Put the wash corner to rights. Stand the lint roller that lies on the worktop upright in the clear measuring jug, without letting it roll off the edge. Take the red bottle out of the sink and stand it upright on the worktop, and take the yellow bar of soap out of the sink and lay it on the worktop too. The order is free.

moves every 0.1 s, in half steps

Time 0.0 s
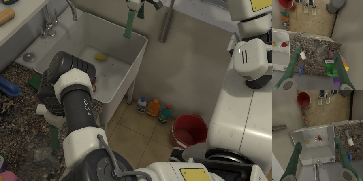C557 R520691456500600500459500409124e590600475 L467697336500600500458500409124e499603271

L500500500500500500460
L495506504499506503460
L488518512498516505460
L482532523494530507466
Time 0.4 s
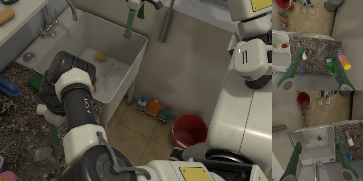C557 R521691455500600500459500409124e590600475 L466700337498600499451498413097e499603273

L473544533493544509500
L467550540491552515500e484520553
L464556542489558516500e481528556
L464556544489560516500
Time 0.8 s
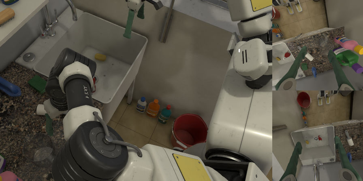C557 R520691456500600500459500409124e590600475 L459711346487599495421486440083e495607285

L465556546487560516500
L465554546487562516500e485534552
L468554547487562514500e483542547
L467554549487560514500e482548545
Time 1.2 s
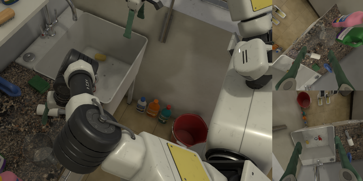C557 R521691456500600500459500409124e590600475 L451723356474596494405473483083e492615297

L465554550485560515500e487546549
L465552550485560515500e489546544
L468552551484562513500e489550540
L468554553483562512500e489556535
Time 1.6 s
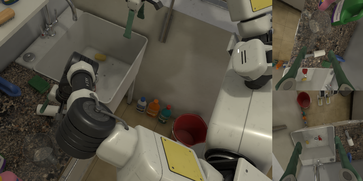C557 R521690456500600500459500409124e590600475 L444735367462593497411465530083e489625307

L465552554483560512500e488564527
L467558554485560511500e482578519
L466558552485562511500e486570519
L466556552484562509500e494560520
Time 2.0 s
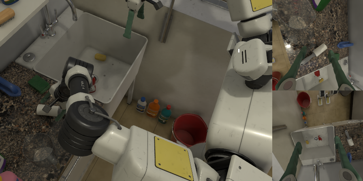C557 R520691456500600500459500409124e590600475 L437747379456590504437466570083e487640313

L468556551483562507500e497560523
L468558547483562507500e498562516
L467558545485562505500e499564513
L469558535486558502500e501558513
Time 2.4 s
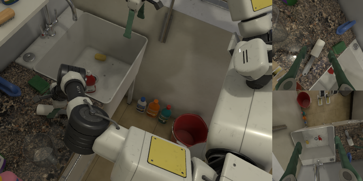C557 R521691456500600500459500409124e591600475 L430760389457589512476476594083e487653318

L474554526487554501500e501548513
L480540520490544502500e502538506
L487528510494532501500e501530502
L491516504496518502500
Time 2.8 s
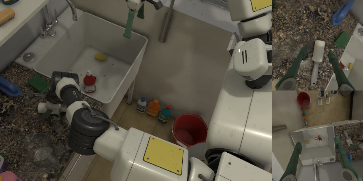C557 R521691456500600500459500409124e591600475 L426768392461590518505483598083e488662321

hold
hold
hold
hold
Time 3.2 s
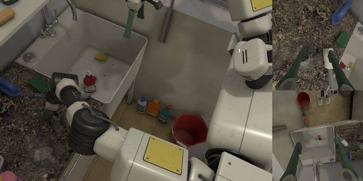C557 R520691456500600500459500409124e590600475 L426768393461590518506483598083e488663321

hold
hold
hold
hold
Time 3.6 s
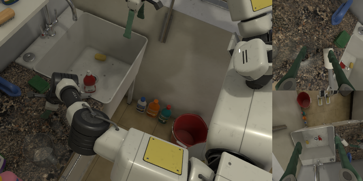C557 R521691456500600500459500409124e590600475 L426768393461590518506483598083e488663321

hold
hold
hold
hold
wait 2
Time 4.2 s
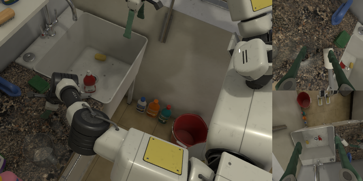C557 R521691456500600500459500409124e590600475 L426768392461590518506483598083e488663321

hold
R484506503503500503500 L501500502
R464514507507498506500 L502500504
R441522510511496510500 L502500506
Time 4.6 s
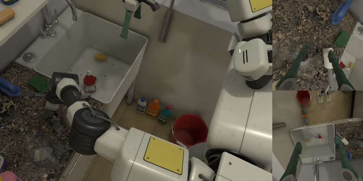C557 R515693457497600503459502409124e588601474 L426768393461590518506483598083e488663321

R423526514513496514500 L504500509501498497500
R411532517516496517500e452516470 L506500513
R403534518519496518500e447518464 L506500515502498499500
R399534518520494520500e445534474 L507498517
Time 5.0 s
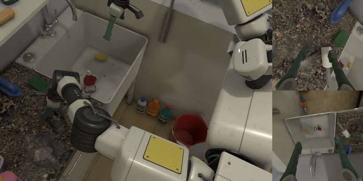C557 R496699460486598515462508408124e578604468 L427768396461590519504482598083e489664323

R399534518520494520500e447546484 L507496517502496499500
R399536520520494520500 L508498518
R398536520520494520500e446556480 L509500520500496500500
R397534518520494522500e448556477 L508498518500496500500
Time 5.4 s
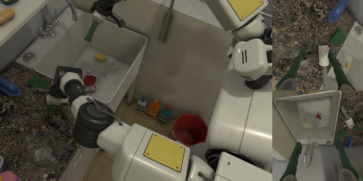C557 R474707464472592527464516408124e565615462 L429768400461590518501481598083e491664327

R399534520520496522500e451556471 L507498517502496499500
R399534520520496520500e453562468 L506498515
R401534517518494521500e453570472 L506498515500498500500
R410528515517494519500e462564473 L506498513500498500500
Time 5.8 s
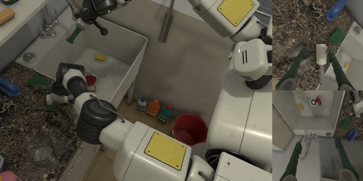C557 R453714468459583537465523409124e554629455 L430767403461590518499480598083e492665330

R426526515515496515500e469562474 L505500511
R444518511512496512500e479548483 L503498507502498499500
R464512507508498509500e486532488 L502498506
R482504503
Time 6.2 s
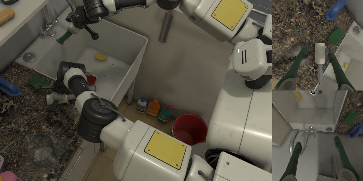C557 R442718470453577543464528411124e549639450 L431767404462591518498480598083e493665331

hold
hold
R500502500
L500500500
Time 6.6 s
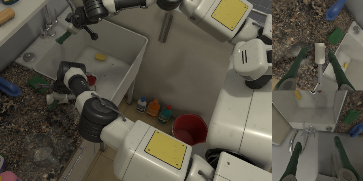C557 R442718470452577543464527411124e549640450 L431767404462591518498480598083e493665331

R500508500e500516511 L500498500
R500518500e499536522 L500496500
R501528502e497550528 L500498500e483500492
R499530503e495554528 L498496501e480500489
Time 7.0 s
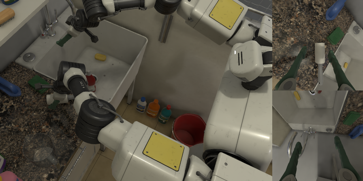C557 R442723470453577543464527411124e548647453 L431767405462591518498480598083e491666330

R500532500e495558528 Le477502488
R500534500500500500500e495562528 Le477506488
R500534500e494564527 Le477508488
R500536500e493566525 Le480510489
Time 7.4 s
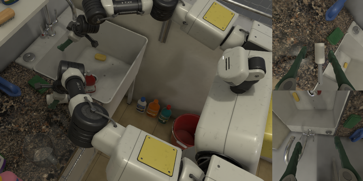C557 R442730470453577542465527411124e547660460 L431767405462590518498479598083e486667328

R500536500e494568522 L499500498e483514490
R498534501e495564518 Le485512491
R499534503e494564516 Le488514492
R500532500e494562511 Le489516494
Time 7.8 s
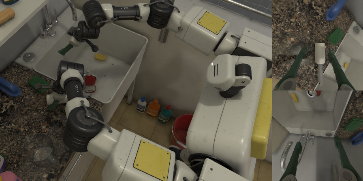C557 R442739470453577542465527411124e546675464 L431767404462590518498480598083e483670325

R500526500e495556509 L501500502e492512497
R499522498e496548506 Le495510498
R500518500e498542505 Le497510499
R498508501e499532503 L498500501e497506499
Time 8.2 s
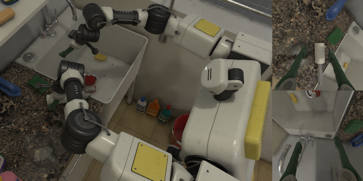C557 R442742470452577542465527410124e545685465 L431767404461590518498480598083e482672324

R498504501501500502500e498526501 L500504500
hold
hold
hold
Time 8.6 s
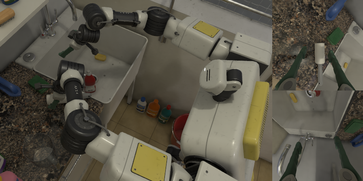C557 R442743470452577543464527411124e545688466 L431767404462590518498480598083e481673324

hold
L501508513501500493500
L498516525501498487500
L492534527499498487500
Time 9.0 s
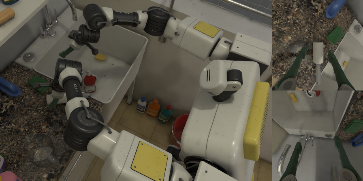C557 R442743470452577543464527411124e545688466 L431769408467593518496479598083e483675328

L486550523500500491500
L483554516501500497500
L484550509
L488540507
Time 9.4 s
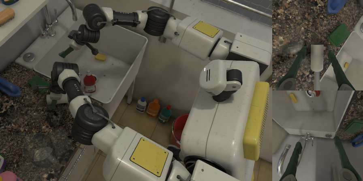C557 R442743470452577543464527411124e545688466 L427780411470594518495480598083e486684336

L492526506
L494512502
hold
hold
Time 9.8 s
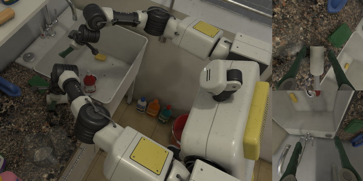C557 R442743470452577543464527411124e545688466 L426783411469593518496480598083e487687338

L500500500500500500460
L500500500500500500460
L500500500500500500460
L500500500
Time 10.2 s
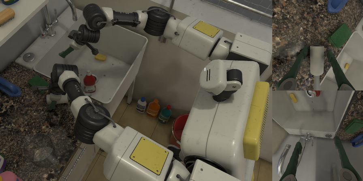C557 R442743470452577543464527411124e545688466 L426783411469593518496480598074e487687338

L500500500500500500466
hold
hold
hold
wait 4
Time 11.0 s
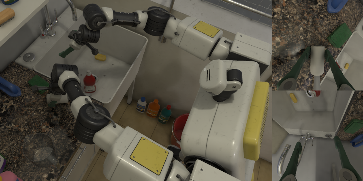C557 R442743470452577543464527411124e545689466 L426783411469593518496479598053e487687338

L500488500
L500472500
L500454500
L502448499
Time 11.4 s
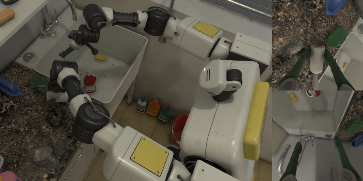C557 R442743470452577542464527411124e545689466 L426776411469593518496479598052e487684337

L502464499
L500486500
hold
hold
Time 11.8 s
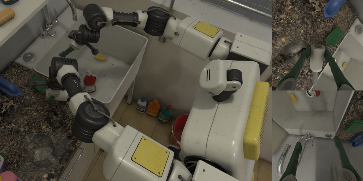C557 R442743470452577542464527411124e545689466 L426773411469593518496480598052e487681336

L500480500
L502460499
L501442497500500504500
L500434496501502506500
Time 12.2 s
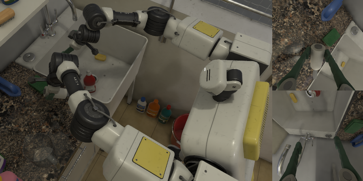C557 R442743470452577542464527411124e545689466 L427763411467593518496479598052e486676335

L498428490500502509500
L497426484500502511500e491442465
L498418470500504515500e489436450
L497410458499504518500e491430439
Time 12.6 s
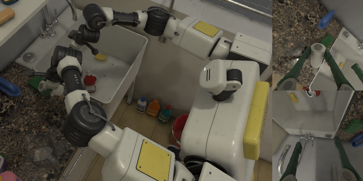C557 R442743470452577542464527411124e545688466 L426749408460589519500479598051e484664327

L499410446498504520500
L498412440498506520500
L499420433496506521500
L498424429494506522500
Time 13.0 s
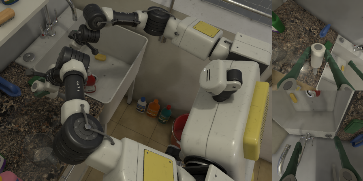C557 R442743470452577542464527411124e545689466 L426728393444581520508482598051e483650310

L499426426495506524500
L501428421495506524500
L503430420494506527500e516452426
L503432420491506530500
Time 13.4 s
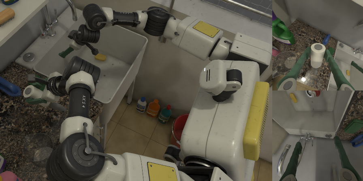C557 R442743470452577543464527411124e545689466 L426712376430569520516488598051e485640293

L504436420489508531500
L505440421489510531500
L506444423489510531500
L506452423489510531500
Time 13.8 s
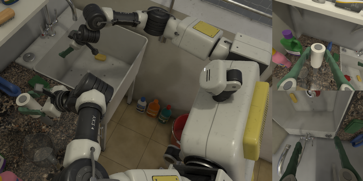C557 R442743470452577542464527411124e545689466 L427700359417552521525500597051e489634277

L506466428489510529500e517490434
L506478434490510526500
L505492446491508519500
L503504457495504513500
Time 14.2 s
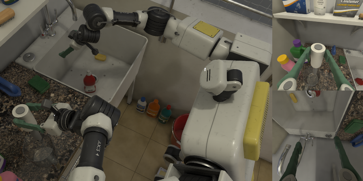C557 R442743470452577543464527411124e545689466 L428696345411539524531512594051e491634263

L501504478
hold
L501500502
hold
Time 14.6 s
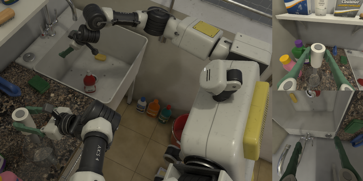C557 R442743470452577542464527411124e545689466 L429696344410537524531513594051e491635260

L499504498498502501500
L502518499499502503500
L504538500497504503500
L508562503496506506500e477526518
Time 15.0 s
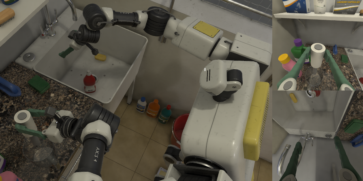C557 R442743470452577543464527411124e545689466 L429702344410536526533515593051e490638261

L507580501494506507500e472534525
L509592500494508507500e468546531
L508598499494508507500
L507594497495506504500
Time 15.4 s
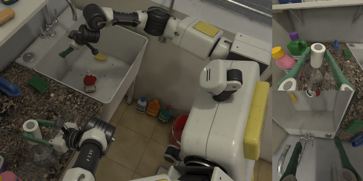C557 R442743470452577542464527411124e545689466 L431722344410532529536521591051e483647267

L507586497497504503500
L506570499e477574492
L506552504498502501500e482572479
L506536508e485564485
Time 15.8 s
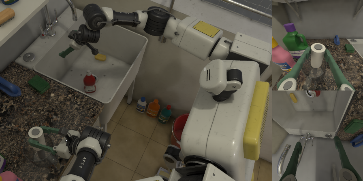C557 R442743470452577542464527411124e545688466 L432736344410531530537523590051e477663266

L509526516e485560506
L508520514e488548512
L505518511501500502540e491538508
L502512504501500502540e496520502
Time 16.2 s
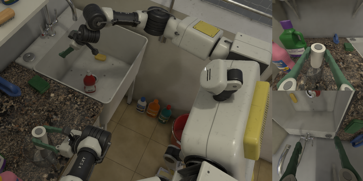C557 R442743470452577542464527411124e545688466 L433740347410531530537523590051e475674267

L500506500500500500540e499506498
L499504498499500498540
R500498500 L500500500500500500534
hold
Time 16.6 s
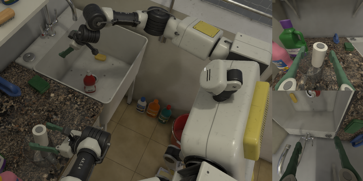C557 R442743470452577543464527411124e545688466 L433741346410531530538523590091e475674267

hold
hold
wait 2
R503500503504490498460 L501494502500500496500e505474502
R506500504507480497460 L503488503500502489500e510444493
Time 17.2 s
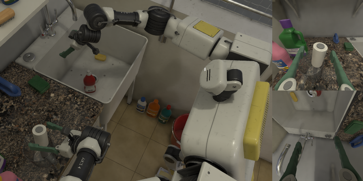C557 R442743471450576542469529410124e546689467 L433740346410533530538522590097e475672267

R512498508512468497460 L513486505501504482500e515442474
R517498508515458495500 L526494504503504472500e519458459
R517494508519448494462 L537498506503504466500
R519502509521444493500 L548508505504506463500
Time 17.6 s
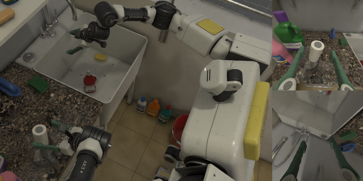C557 R446742472441573533501542409081e554690479 L439739347420550534544512589097e478662261

R519502514519442494500 L554512509503506462500
R521498513519440494500 L559516510503504462500
R520496511521440493500 L560518509503504462500
R520500511521442493500 L563518510503504462500e510488483
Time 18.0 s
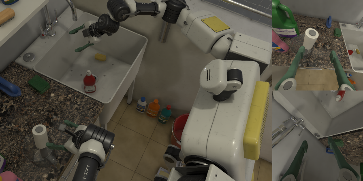C557 R450742475433573517540554426078e567691492 L452743349438569537548496587097e481660255

R517498508518448497500 L562516512503504462500e510484487
R516498506516456497500 L562516512501504462500
R513500505512468497500 L561516515501504462500
R507500506507478497500 L562514517503504462500
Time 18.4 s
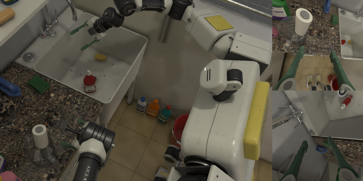C557 R453742476432573506559560446078e574691498 L464746352457581540548483586097e482657254

R503500503504488498500 L562510517503504462500
R500500500 L560508518504504463500
L558506518503504466500
L553504516503502471500
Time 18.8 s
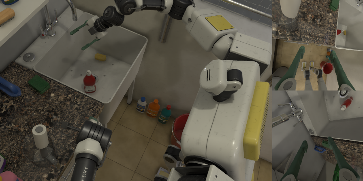C557 R453742476432573503562560450078e575690498 L477748356481589542544469584097e482659253

L542504512501502478500e499500503
L530504509500502485500
L515500504500500491500
L505500502
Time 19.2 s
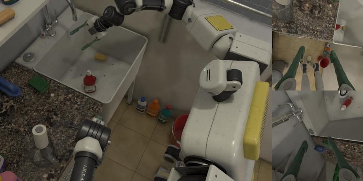C557 R453742476432573503562560450078e575690498 L484748358492590543540463584097e482659253

hold
hold
hold
R500508500 L500506500e496516495
R500518500e497524499 L500516500e490542498
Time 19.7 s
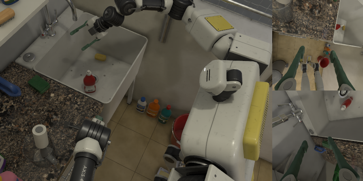C557 R454743476432573503562560450078e575691498 L484749358493590543540463584097e482661253

R500528500499500498500e496544500 L500526500e488560497
R500534500e494554501 L499534498e488568497
R500544500e494562501 L499542498e488574498
R500546500e496564502 L500548500500500500500e487578501
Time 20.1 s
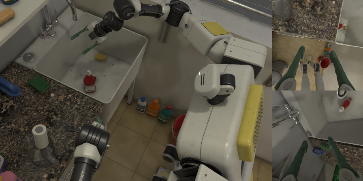C557 R454752476433574503563559450078e574702498 L484757358493590543540463584097e479675253

R500552500e496566502 L501552502e486578504
R500548500e496562502 L499548503e488572503
R500544500e496556502 L498542501e492564501
R500538500e496550502 L499540498e492558501
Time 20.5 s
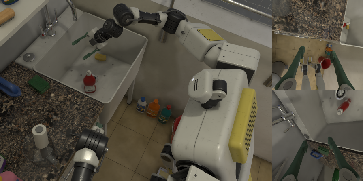C557 R454761476433574503563559450078e574716499 L484767358493590543540463584097e476691253

R500538500e496548502 L502538499e493554503
R500540500e496548500 L500540500e493554503
R498536501e496544500 L500536500e493548503
R498532501e494538502 L500532500e494544502
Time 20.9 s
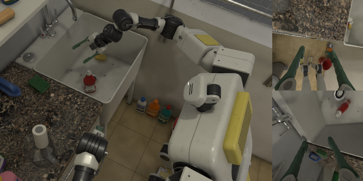C557 R453770476433574503563559450078e573726499 L484776358493590543540463584097e475702254

R500538500e494544502 L500536500e493552503
R502542499e494552502 L500544500e491558504
R499544498e494554502 L498546501e491560504
R498546501e494554502 L498544501e491560504
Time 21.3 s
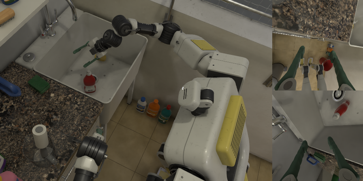C557 R454778476433574503563559450078e572737500 L484784358493590543540463584097e473714254

R498540501e494550502 L500540500e492556506
R500540500e494550502 L501540502e492554506
R500542500e494550502 L500542500e492556506
R500540500e493548503 L500540500e492554506
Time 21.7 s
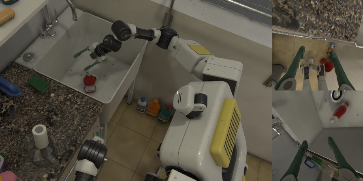C557 R453789476433574503563559450078e571748500 L484794358493590543540463584097e471727255

R500540500e493550503 L500540500e490554507
R500540500e493552503 L500542500e490558507
R500540500e493552503 L500540500e490558507
R500538500e491550504 L500538500e489558509
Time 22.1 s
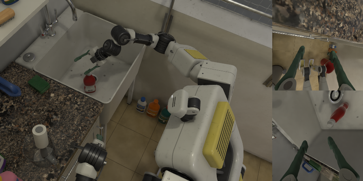C557 R453797476433574503563559450078e570759501 L484803358493590543540463584097e469739257

R500540500e491554504 L500540500e487562510
R500536500e488554503 L500538500e487560510
R500528500e486548504 L501530502e487548510
R500516500e488536503 L500520500e491530508
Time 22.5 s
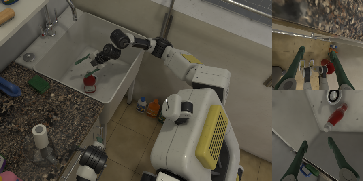C557 R453804476433574503563559450078e567770502 L484810358493590543540463584097e467751259

R500508500e493520499 L500510500
R500500500e497508499
L500500500
hold
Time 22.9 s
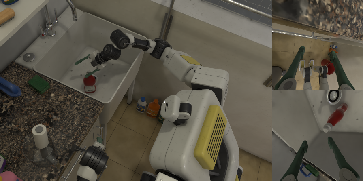C557 R453804476433574503563559450078e566773502 L484810358493590543540463584097e466753259

hold
hold
R504502500508492499500e502484506
R507502501517482495500e505466511
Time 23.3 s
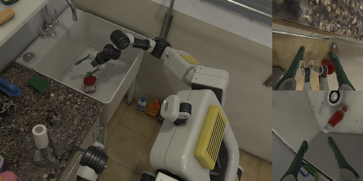C557 R454805477433574504565561455078e567772503 L484811358493590543540463584097e466753259

R509502500526472491500e501448513
R508504499532464488500e496438511
R507504497536458487500e494430507
R507502497538454486500e493422503
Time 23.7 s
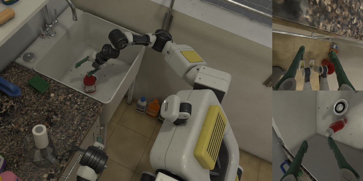C557 R456805476439579505578561491078e566759505 L484810358493590543540463584097e466753259

R508500499540454487500e490430498
R511502500540454487500e489450494
R514502496540454487500e491450493
R517502499541456489500e493456494
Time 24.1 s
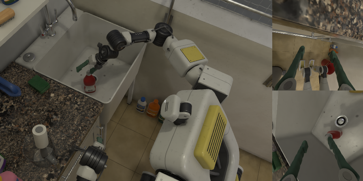C557 R458805476444582509579550536078e564746504 L484811358493590543540463584097e466753259

R522498499541456489500e498456496
R526498500541454489500e503452497
R531498502541454489500
R537498504541456489500
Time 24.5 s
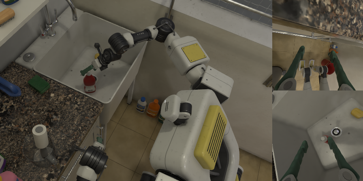C557 R464805476446583516563526573078e565737504 L484811358493590543540463584097e466753259

R539500505540458491500e518464505
R536500508536462493500e519462505
R525500507528470494500e512480502
R515504504520480496500e504496500
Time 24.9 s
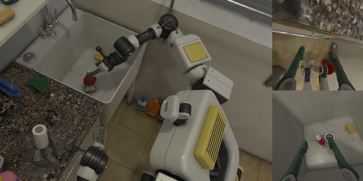C557 R471805477445580523542504591078e568731505 L484811358493590543539463584097e466753259

R505504502513490499500e500498500
hold
hold
hold
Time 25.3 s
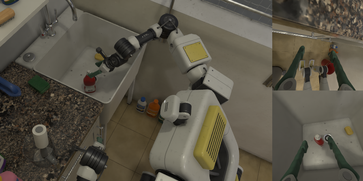C557 R471805477444579524540500592078e568731505 L484811358493590543540463584097e466753259

hold
hold
R489516505
R476532510499500498500
R469544514
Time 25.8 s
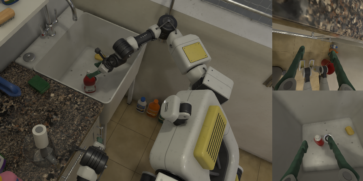C557 R469809478445580524540500592078e567733504 L484811358493590543540463584097e466753259

R466546512
R472542512
R479534511
R483524507
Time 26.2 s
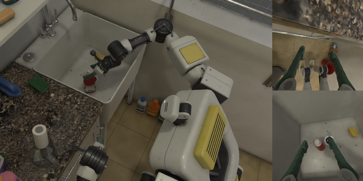C557 R463817481445580524540500592078e564738503 L484811358493590543540463584097e466753259

R488518503
R493508503
hold
R500500500
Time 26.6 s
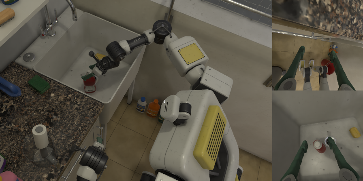C557 R461820482445580524540500592078e563740503 L484811358493590543540463584097e466753259

R502500499500502500460
R500500500500502500460
R499500498500500500460
R500500500500500500460
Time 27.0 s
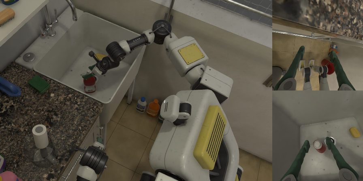C557 R461820482445580524541500591056e562740502 L484811358493590543540463584097e466753259

R500500500500500500462
hold
hold
hold
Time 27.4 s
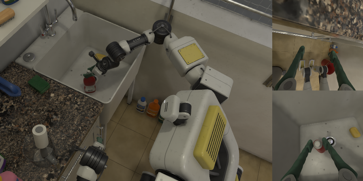C557 R461820482445580524541500591031e562740502 L484811358493590543540463584097e466753259

hold
hold
hold
hold
R500482500e501482497
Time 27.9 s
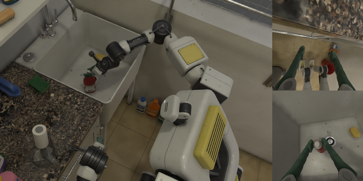C557 R461820482445580524541500591030e562740502 L484811358493590543540463584097e466753259

R500460500500498500500
R497428499502496504500
R500410496502492506500
R495394493501486508500
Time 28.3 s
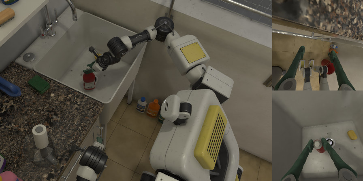C557 R461807481443579523537500593030e565733503 L484811358493590543540463584097e466753259

R492388491501482508500e529452507
R487384486504480509500e525448502
R484384479506480508500e515452495
R480382474506478508500e515454494
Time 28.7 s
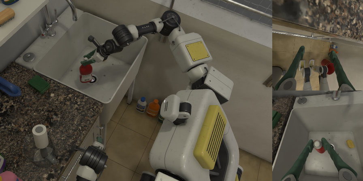C557 R458783478436575516524499597030e570723503 L484810358493590543540463584097e466752259

R482394469505476507500e509462492
R478394464505474507500e505460487
R475394456505472507500e492468482
R473398448505472507500e482474477
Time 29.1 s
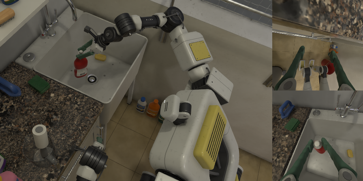C557 R453760471430572506504496600030e570715500 L484811358493590543540463584097e466753259

R475404441506472504500e477470471
R473410433506470504500e475460463
R475416426505470502500
R475422417505472502500
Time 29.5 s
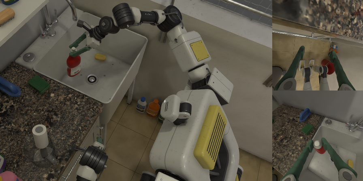C557 R447741457430571492482493598030e564707492 L484811358493590543540463584097e466753259

R478432409504472500500
R481444401506474498500
R486454397503476497500
R492470390502478495500
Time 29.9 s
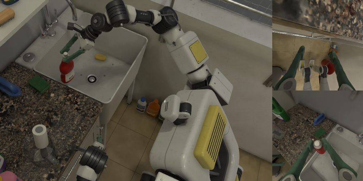C557 R443730438433572482465491593030e556699478 L484811358493590543540463584097e466753259

R494484391500480491500
R496502395499482487500
R498514405496486486500e471484432
R499520428497490488500e477490447
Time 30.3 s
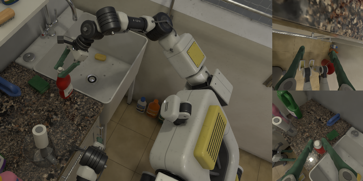C557 R442729413445578471450497587030e548694462 L484811358493590543540463584097e466753259

R499518452498494490500e483498460
R499512477498496494500
hold
hold
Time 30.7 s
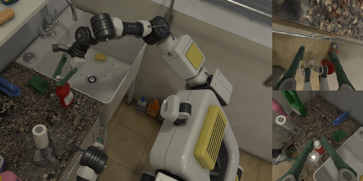C557 R441732406449580468447500585030e545694457 L484811358493590543540463584097e466753259

hold
hold
hold
R491510504
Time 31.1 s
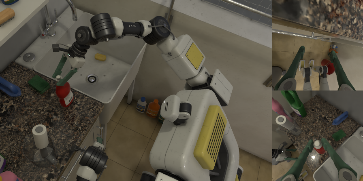C557 R441732406449580468447500585030e545694457 L484811358493590543540463584097e466753259

R482520508502502499500
R483528507
R493526503500502500500
R501520502
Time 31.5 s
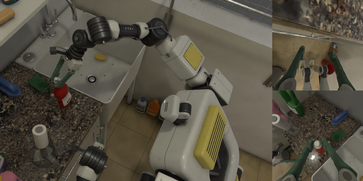C557 R438738407449580469448500585030e543697457 L484811358493590543540463584097e466753259

R501514502500500500532
R502508499
hold
hold
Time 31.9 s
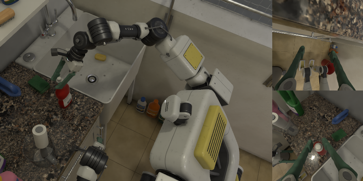C557 R438740407449580469448500585041e543699459 L484811358493590543540463584097e466753259

hold
hold
hold
hold
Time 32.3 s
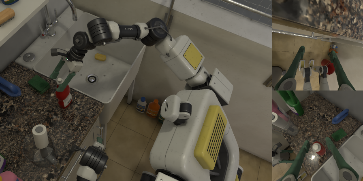C557 R438740408449580469448500585062e543699459 L484811358493590543540463584097e466753259

hold
hold
hold
hold
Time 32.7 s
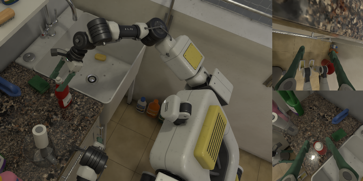C557 R438740408449580469448500585062e543699459 L484811358493590543540463584097e466753259

hold
hold
hold
hold
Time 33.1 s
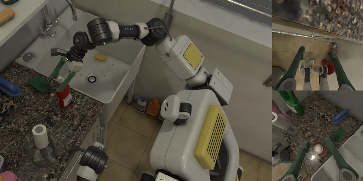C557 R438740408449580469448500585062e543699459 L484811358493590543540463584097e466753259

hold
hold
hold
hold
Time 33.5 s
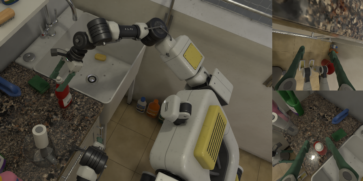C557 R438740408449580469448500585062e543699459 L484811358493590543540463584097e466753259

hold
hold
hold
hold
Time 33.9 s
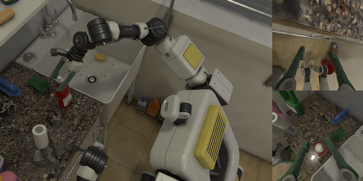C557 R438740408449580469448500585062e543699459 L484811358493590543540463584097e466753259

hold
hold
hold
hold
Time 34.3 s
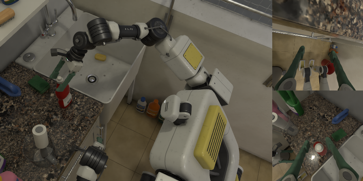C557 R438740408449580469448500585062e543699459 L484811358493590543540463584097e466753259

hold
hold
hold
hold
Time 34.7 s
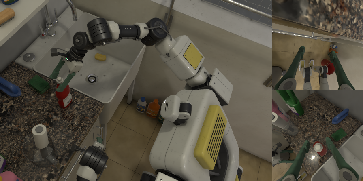C557 R438740408449580469448500585062e543699459 L484811358493590543540463584097e466753259

hold
hold
hold
hold
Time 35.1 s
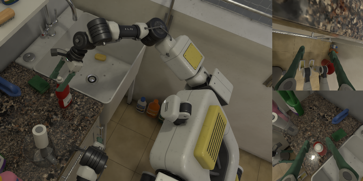C557 R438740408449580469448500585062e543699459 L484811358493590543540463584097e466753259

hold
hold
hold
hold
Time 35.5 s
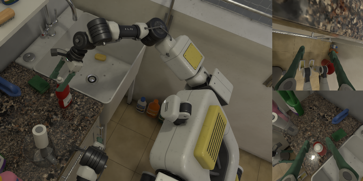C557 R438740408449580469448500585062e543699459 L484811358493590543540463584097e466753259

R507484506
R516466511
R524454516497502497500
R528454520493504494500
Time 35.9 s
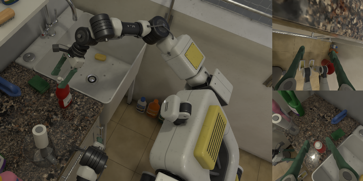C557 R441734409449580469449501586062e545696459 L484811358493590543540463584097e466753259

R528474534487506490500
R527502552484510487500
R527532571485514485500
R528550584489516485526
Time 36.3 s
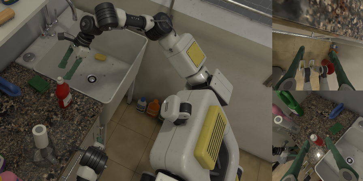C557 R447734420453581464456514589062e549697467 L484811358493590543540463584097e466753259

R527558588492516486500e528522564
R527564588495516485500e532520558
R527566587496516486500
R524570586499516487500
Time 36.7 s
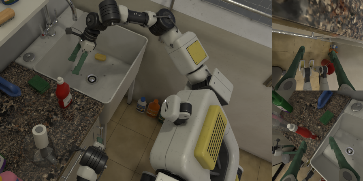C557 R453747439457584466469522592088e555703481 L484811358493590543540463584097e466753259

R521570584500514489500
R521568583502514488500
R523568584502514490500
R521570584502512490500
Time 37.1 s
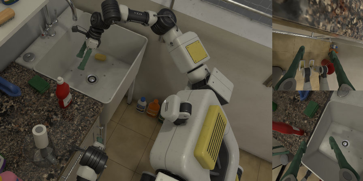C557 R458762458461587470481524595088e559710490 L484811358493590543540463584097e466753259

R521572584502512490500
R521572583503514492500
R521570583506514493500
R521572583505512491500
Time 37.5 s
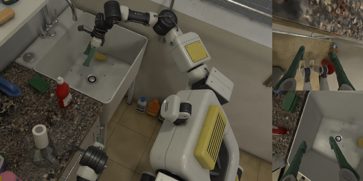C557 R463778476464590476492523597088e563718497 L484811358493590543540463584097e466753259

R521572583505512491500
R520574581506512493500
R521572583507512495500e516526517
R521572583507510495500e513522514
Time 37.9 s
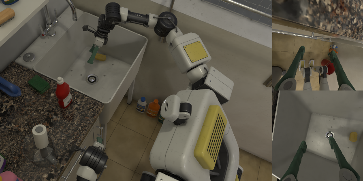C557 R467794494467593482501519598088e565724501 L484811358493590543540463584097e466753259

R521572583507512495500
R520574581507512495500
R518574582507512497500
R518576582509510496500
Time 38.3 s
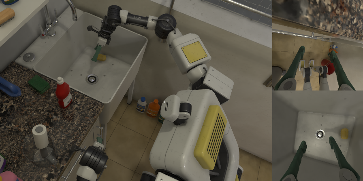C557 R471810511469594489510515598088e566731503 L484811358493590543540463584097e466753259

R517574580509510496500
R516574578510512498500
R517578580513512499500
R515578581513512499500
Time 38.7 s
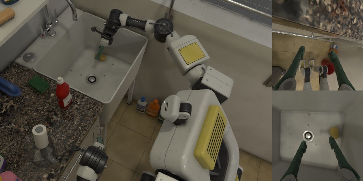C557 R475826529471596498518508598088e565739504 L484811358493590543540463584097e466753259

R512578578515512500500
R510580574518510501500
R504578566519510505500
R499572557519510505500
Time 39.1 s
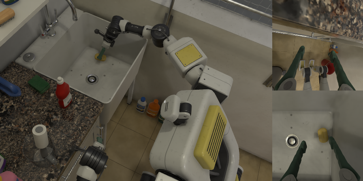C557 R478844545471595511526497597088e564749504 L484811358493590543540463584097e466753259

R495556539518508505500
R491536519513506505500
R494516507509504505500
hold
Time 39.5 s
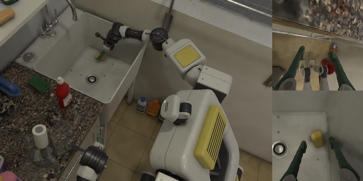C557 R477852551469593522531488594088e564755504 L484811358493590543540463584097e466753259

R500500500
hold
R498504501500500500487
R494520502500498500500
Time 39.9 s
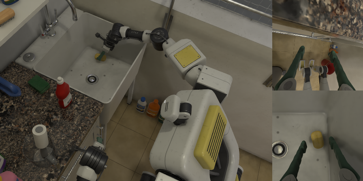C557 R476853551468592522531488594082e564755504 L484811358493590543540463584097e466753259

R492538506500496500500
R490546507500496500500
R488542507
R488530507
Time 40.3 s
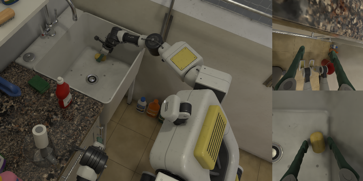C557 R474862552468592521529488595075e559762499 L484811358493590543540463584097e466753259

R492520506
R497512503
R498504501
hold
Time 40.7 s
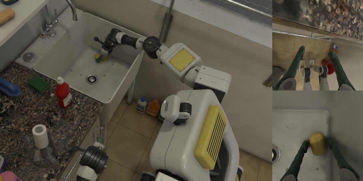C557 R473864553468592521529488595075e556765496 L484811358493590543540463584097e466753259

R500500500500500500471
hold
hold
hold
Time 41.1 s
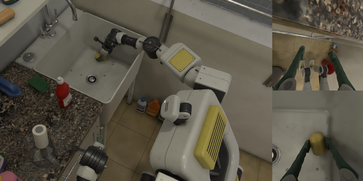C557 R473864553468592521529488595055e556765496 L484811358493590543540463584097e466753259

hold
hold
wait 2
R500480500
R499460498
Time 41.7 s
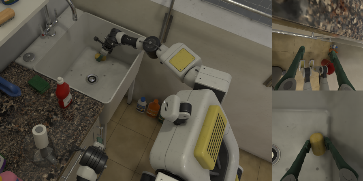C557 R473863553468592521529488595054e556764497 L484811358493590543540463584097e466753259

R497438493502498499500
R496428480502494499500
R490418463502492499500
R487418440502488499500
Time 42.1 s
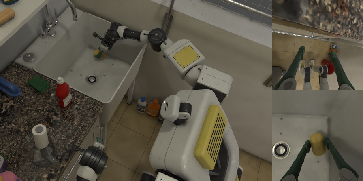C557 R472848548467592522525486596054e562753502 L484811358493590543540463584097e466753259

R485420424502488499500
R484426418500488500500e512442508
R485430415499486498500e504448500
R485434410499486498500e501458497
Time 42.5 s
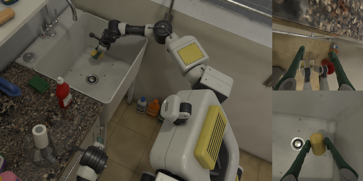C557 R469832531465592520516485598054e566741505 L484811358493590543540463584097e466753259

R484436409499488498500e497464493
R486438408499488498500e493464490
R488438407500486500500e491458489
R490440406499486498500
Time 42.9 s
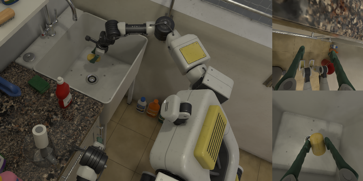C557 R466818511464592517507484599054e565733503 L484811358493590543540463584097e466753259

R492440405499486498500
R492442405499488498500
R492442405500488500500
R494442405499486498500
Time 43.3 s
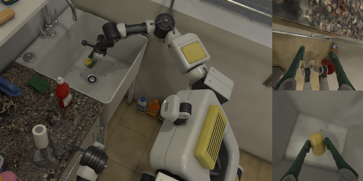C557 R464807494463592514498484599054e562725499 L484811358493590543540463584097e466753259

R497442403499486498500
R499444402497488499500
R500444404497488499500e482460469
R500446404499486498500e480458463
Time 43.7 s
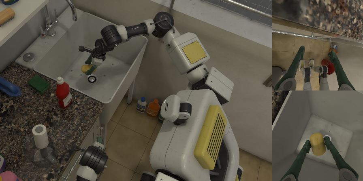C557 R464793470462592509487485598054e558718493 L484811358493590543540463584097e466753259

R501446402500486500500e484446457
R503450401500486500500e487444455
R505450400497486499500e485454456
R506452399497486499500
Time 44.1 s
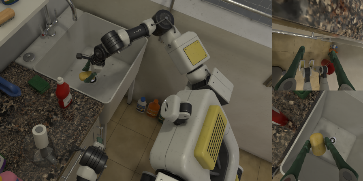C557 R464782448461592505477485596054e554707483 L484811358493590543540463584097e466753259

R506456399497486499500
R509462396497484499500
R510470393498484501500
R510480391498484501500
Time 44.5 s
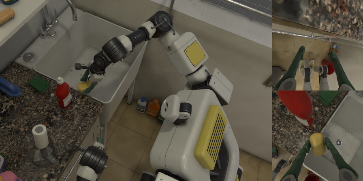C557 R466774426461592500466486593054e550701473 L484811358493590543540463584097e466753259

R506498399497486499500
R505512411497486499500e475498458
R504520433497490499500e484500472
R501520458498494501500e485510485
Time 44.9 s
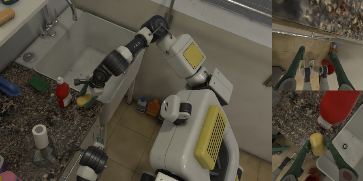C557 R467775407462592495458487590054e545700464 L484811358493590543540463584097e466753259

R500514480498496501500e492510497
hold
R500498500
hold
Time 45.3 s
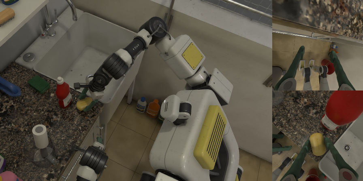C557 R467777404462592494456488589054e544701464 L484811358493590543540463584097e466753259

hold
hold
R496512491
R493524483
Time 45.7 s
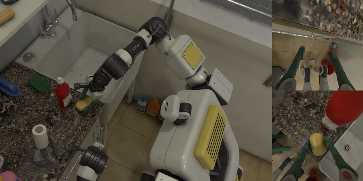C557 R467778403462592494456488589054e543702463 L484811358493590543540463584097e466753259

R494530485
R497528493500498500500
R502522499
R503516501500498500528
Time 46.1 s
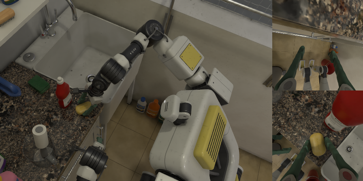C557 R466784401462592494456488589054e541705462 L484811358493590543540463584097e466753259

R500508500
hold
hold
hold
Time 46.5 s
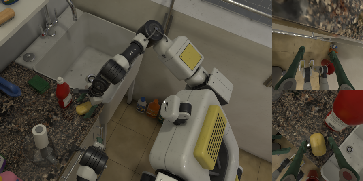C557 R466785401462592494455488589082e540706463 L484811358493590543540463584097e466753259

hold
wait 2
R505484502
R512466502498500501500
R519446503496500502500
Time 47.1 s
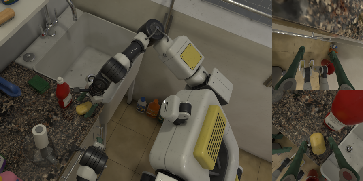C557 R467781401462592493455488589082e542704463 L484811358493590543540463584097e466753259

R524434505493498503500
R530422509485496506500
R538412512478494510500e561482571
R538412512477492512500
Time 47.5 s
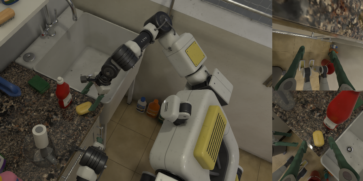C557 R474765403457589483453495588082e551699474 L484811358493590543540463584097e466753259

R533420510481492511500
R524440505485494506500
R515458504491498504500
R508478503
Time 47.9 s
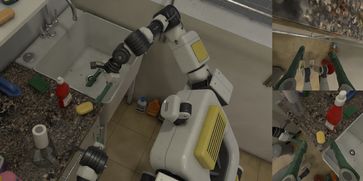C557 R479751405453583471450501587082e561699483 L484811358493590543540463584097e466753259

hold
hold
hold
hold
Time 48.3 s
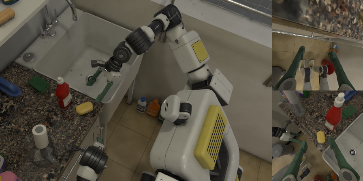C557 R480750405453583471450502587082e561698483 L484811358493590543540463584097e466753259

hold
hold
hold
hold
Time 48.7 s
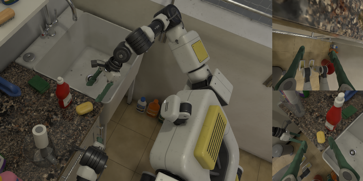C557 R480750405453583471450502587082e561698483 L484811358493590543540463584097e466753259

hold
hold
hold
hold
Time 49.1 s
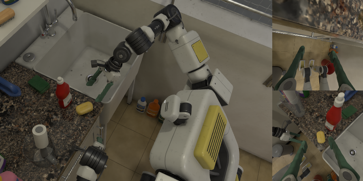C557 R480750405453583471450502587082e561698483 L484811358493590543540463584097e466753259

done
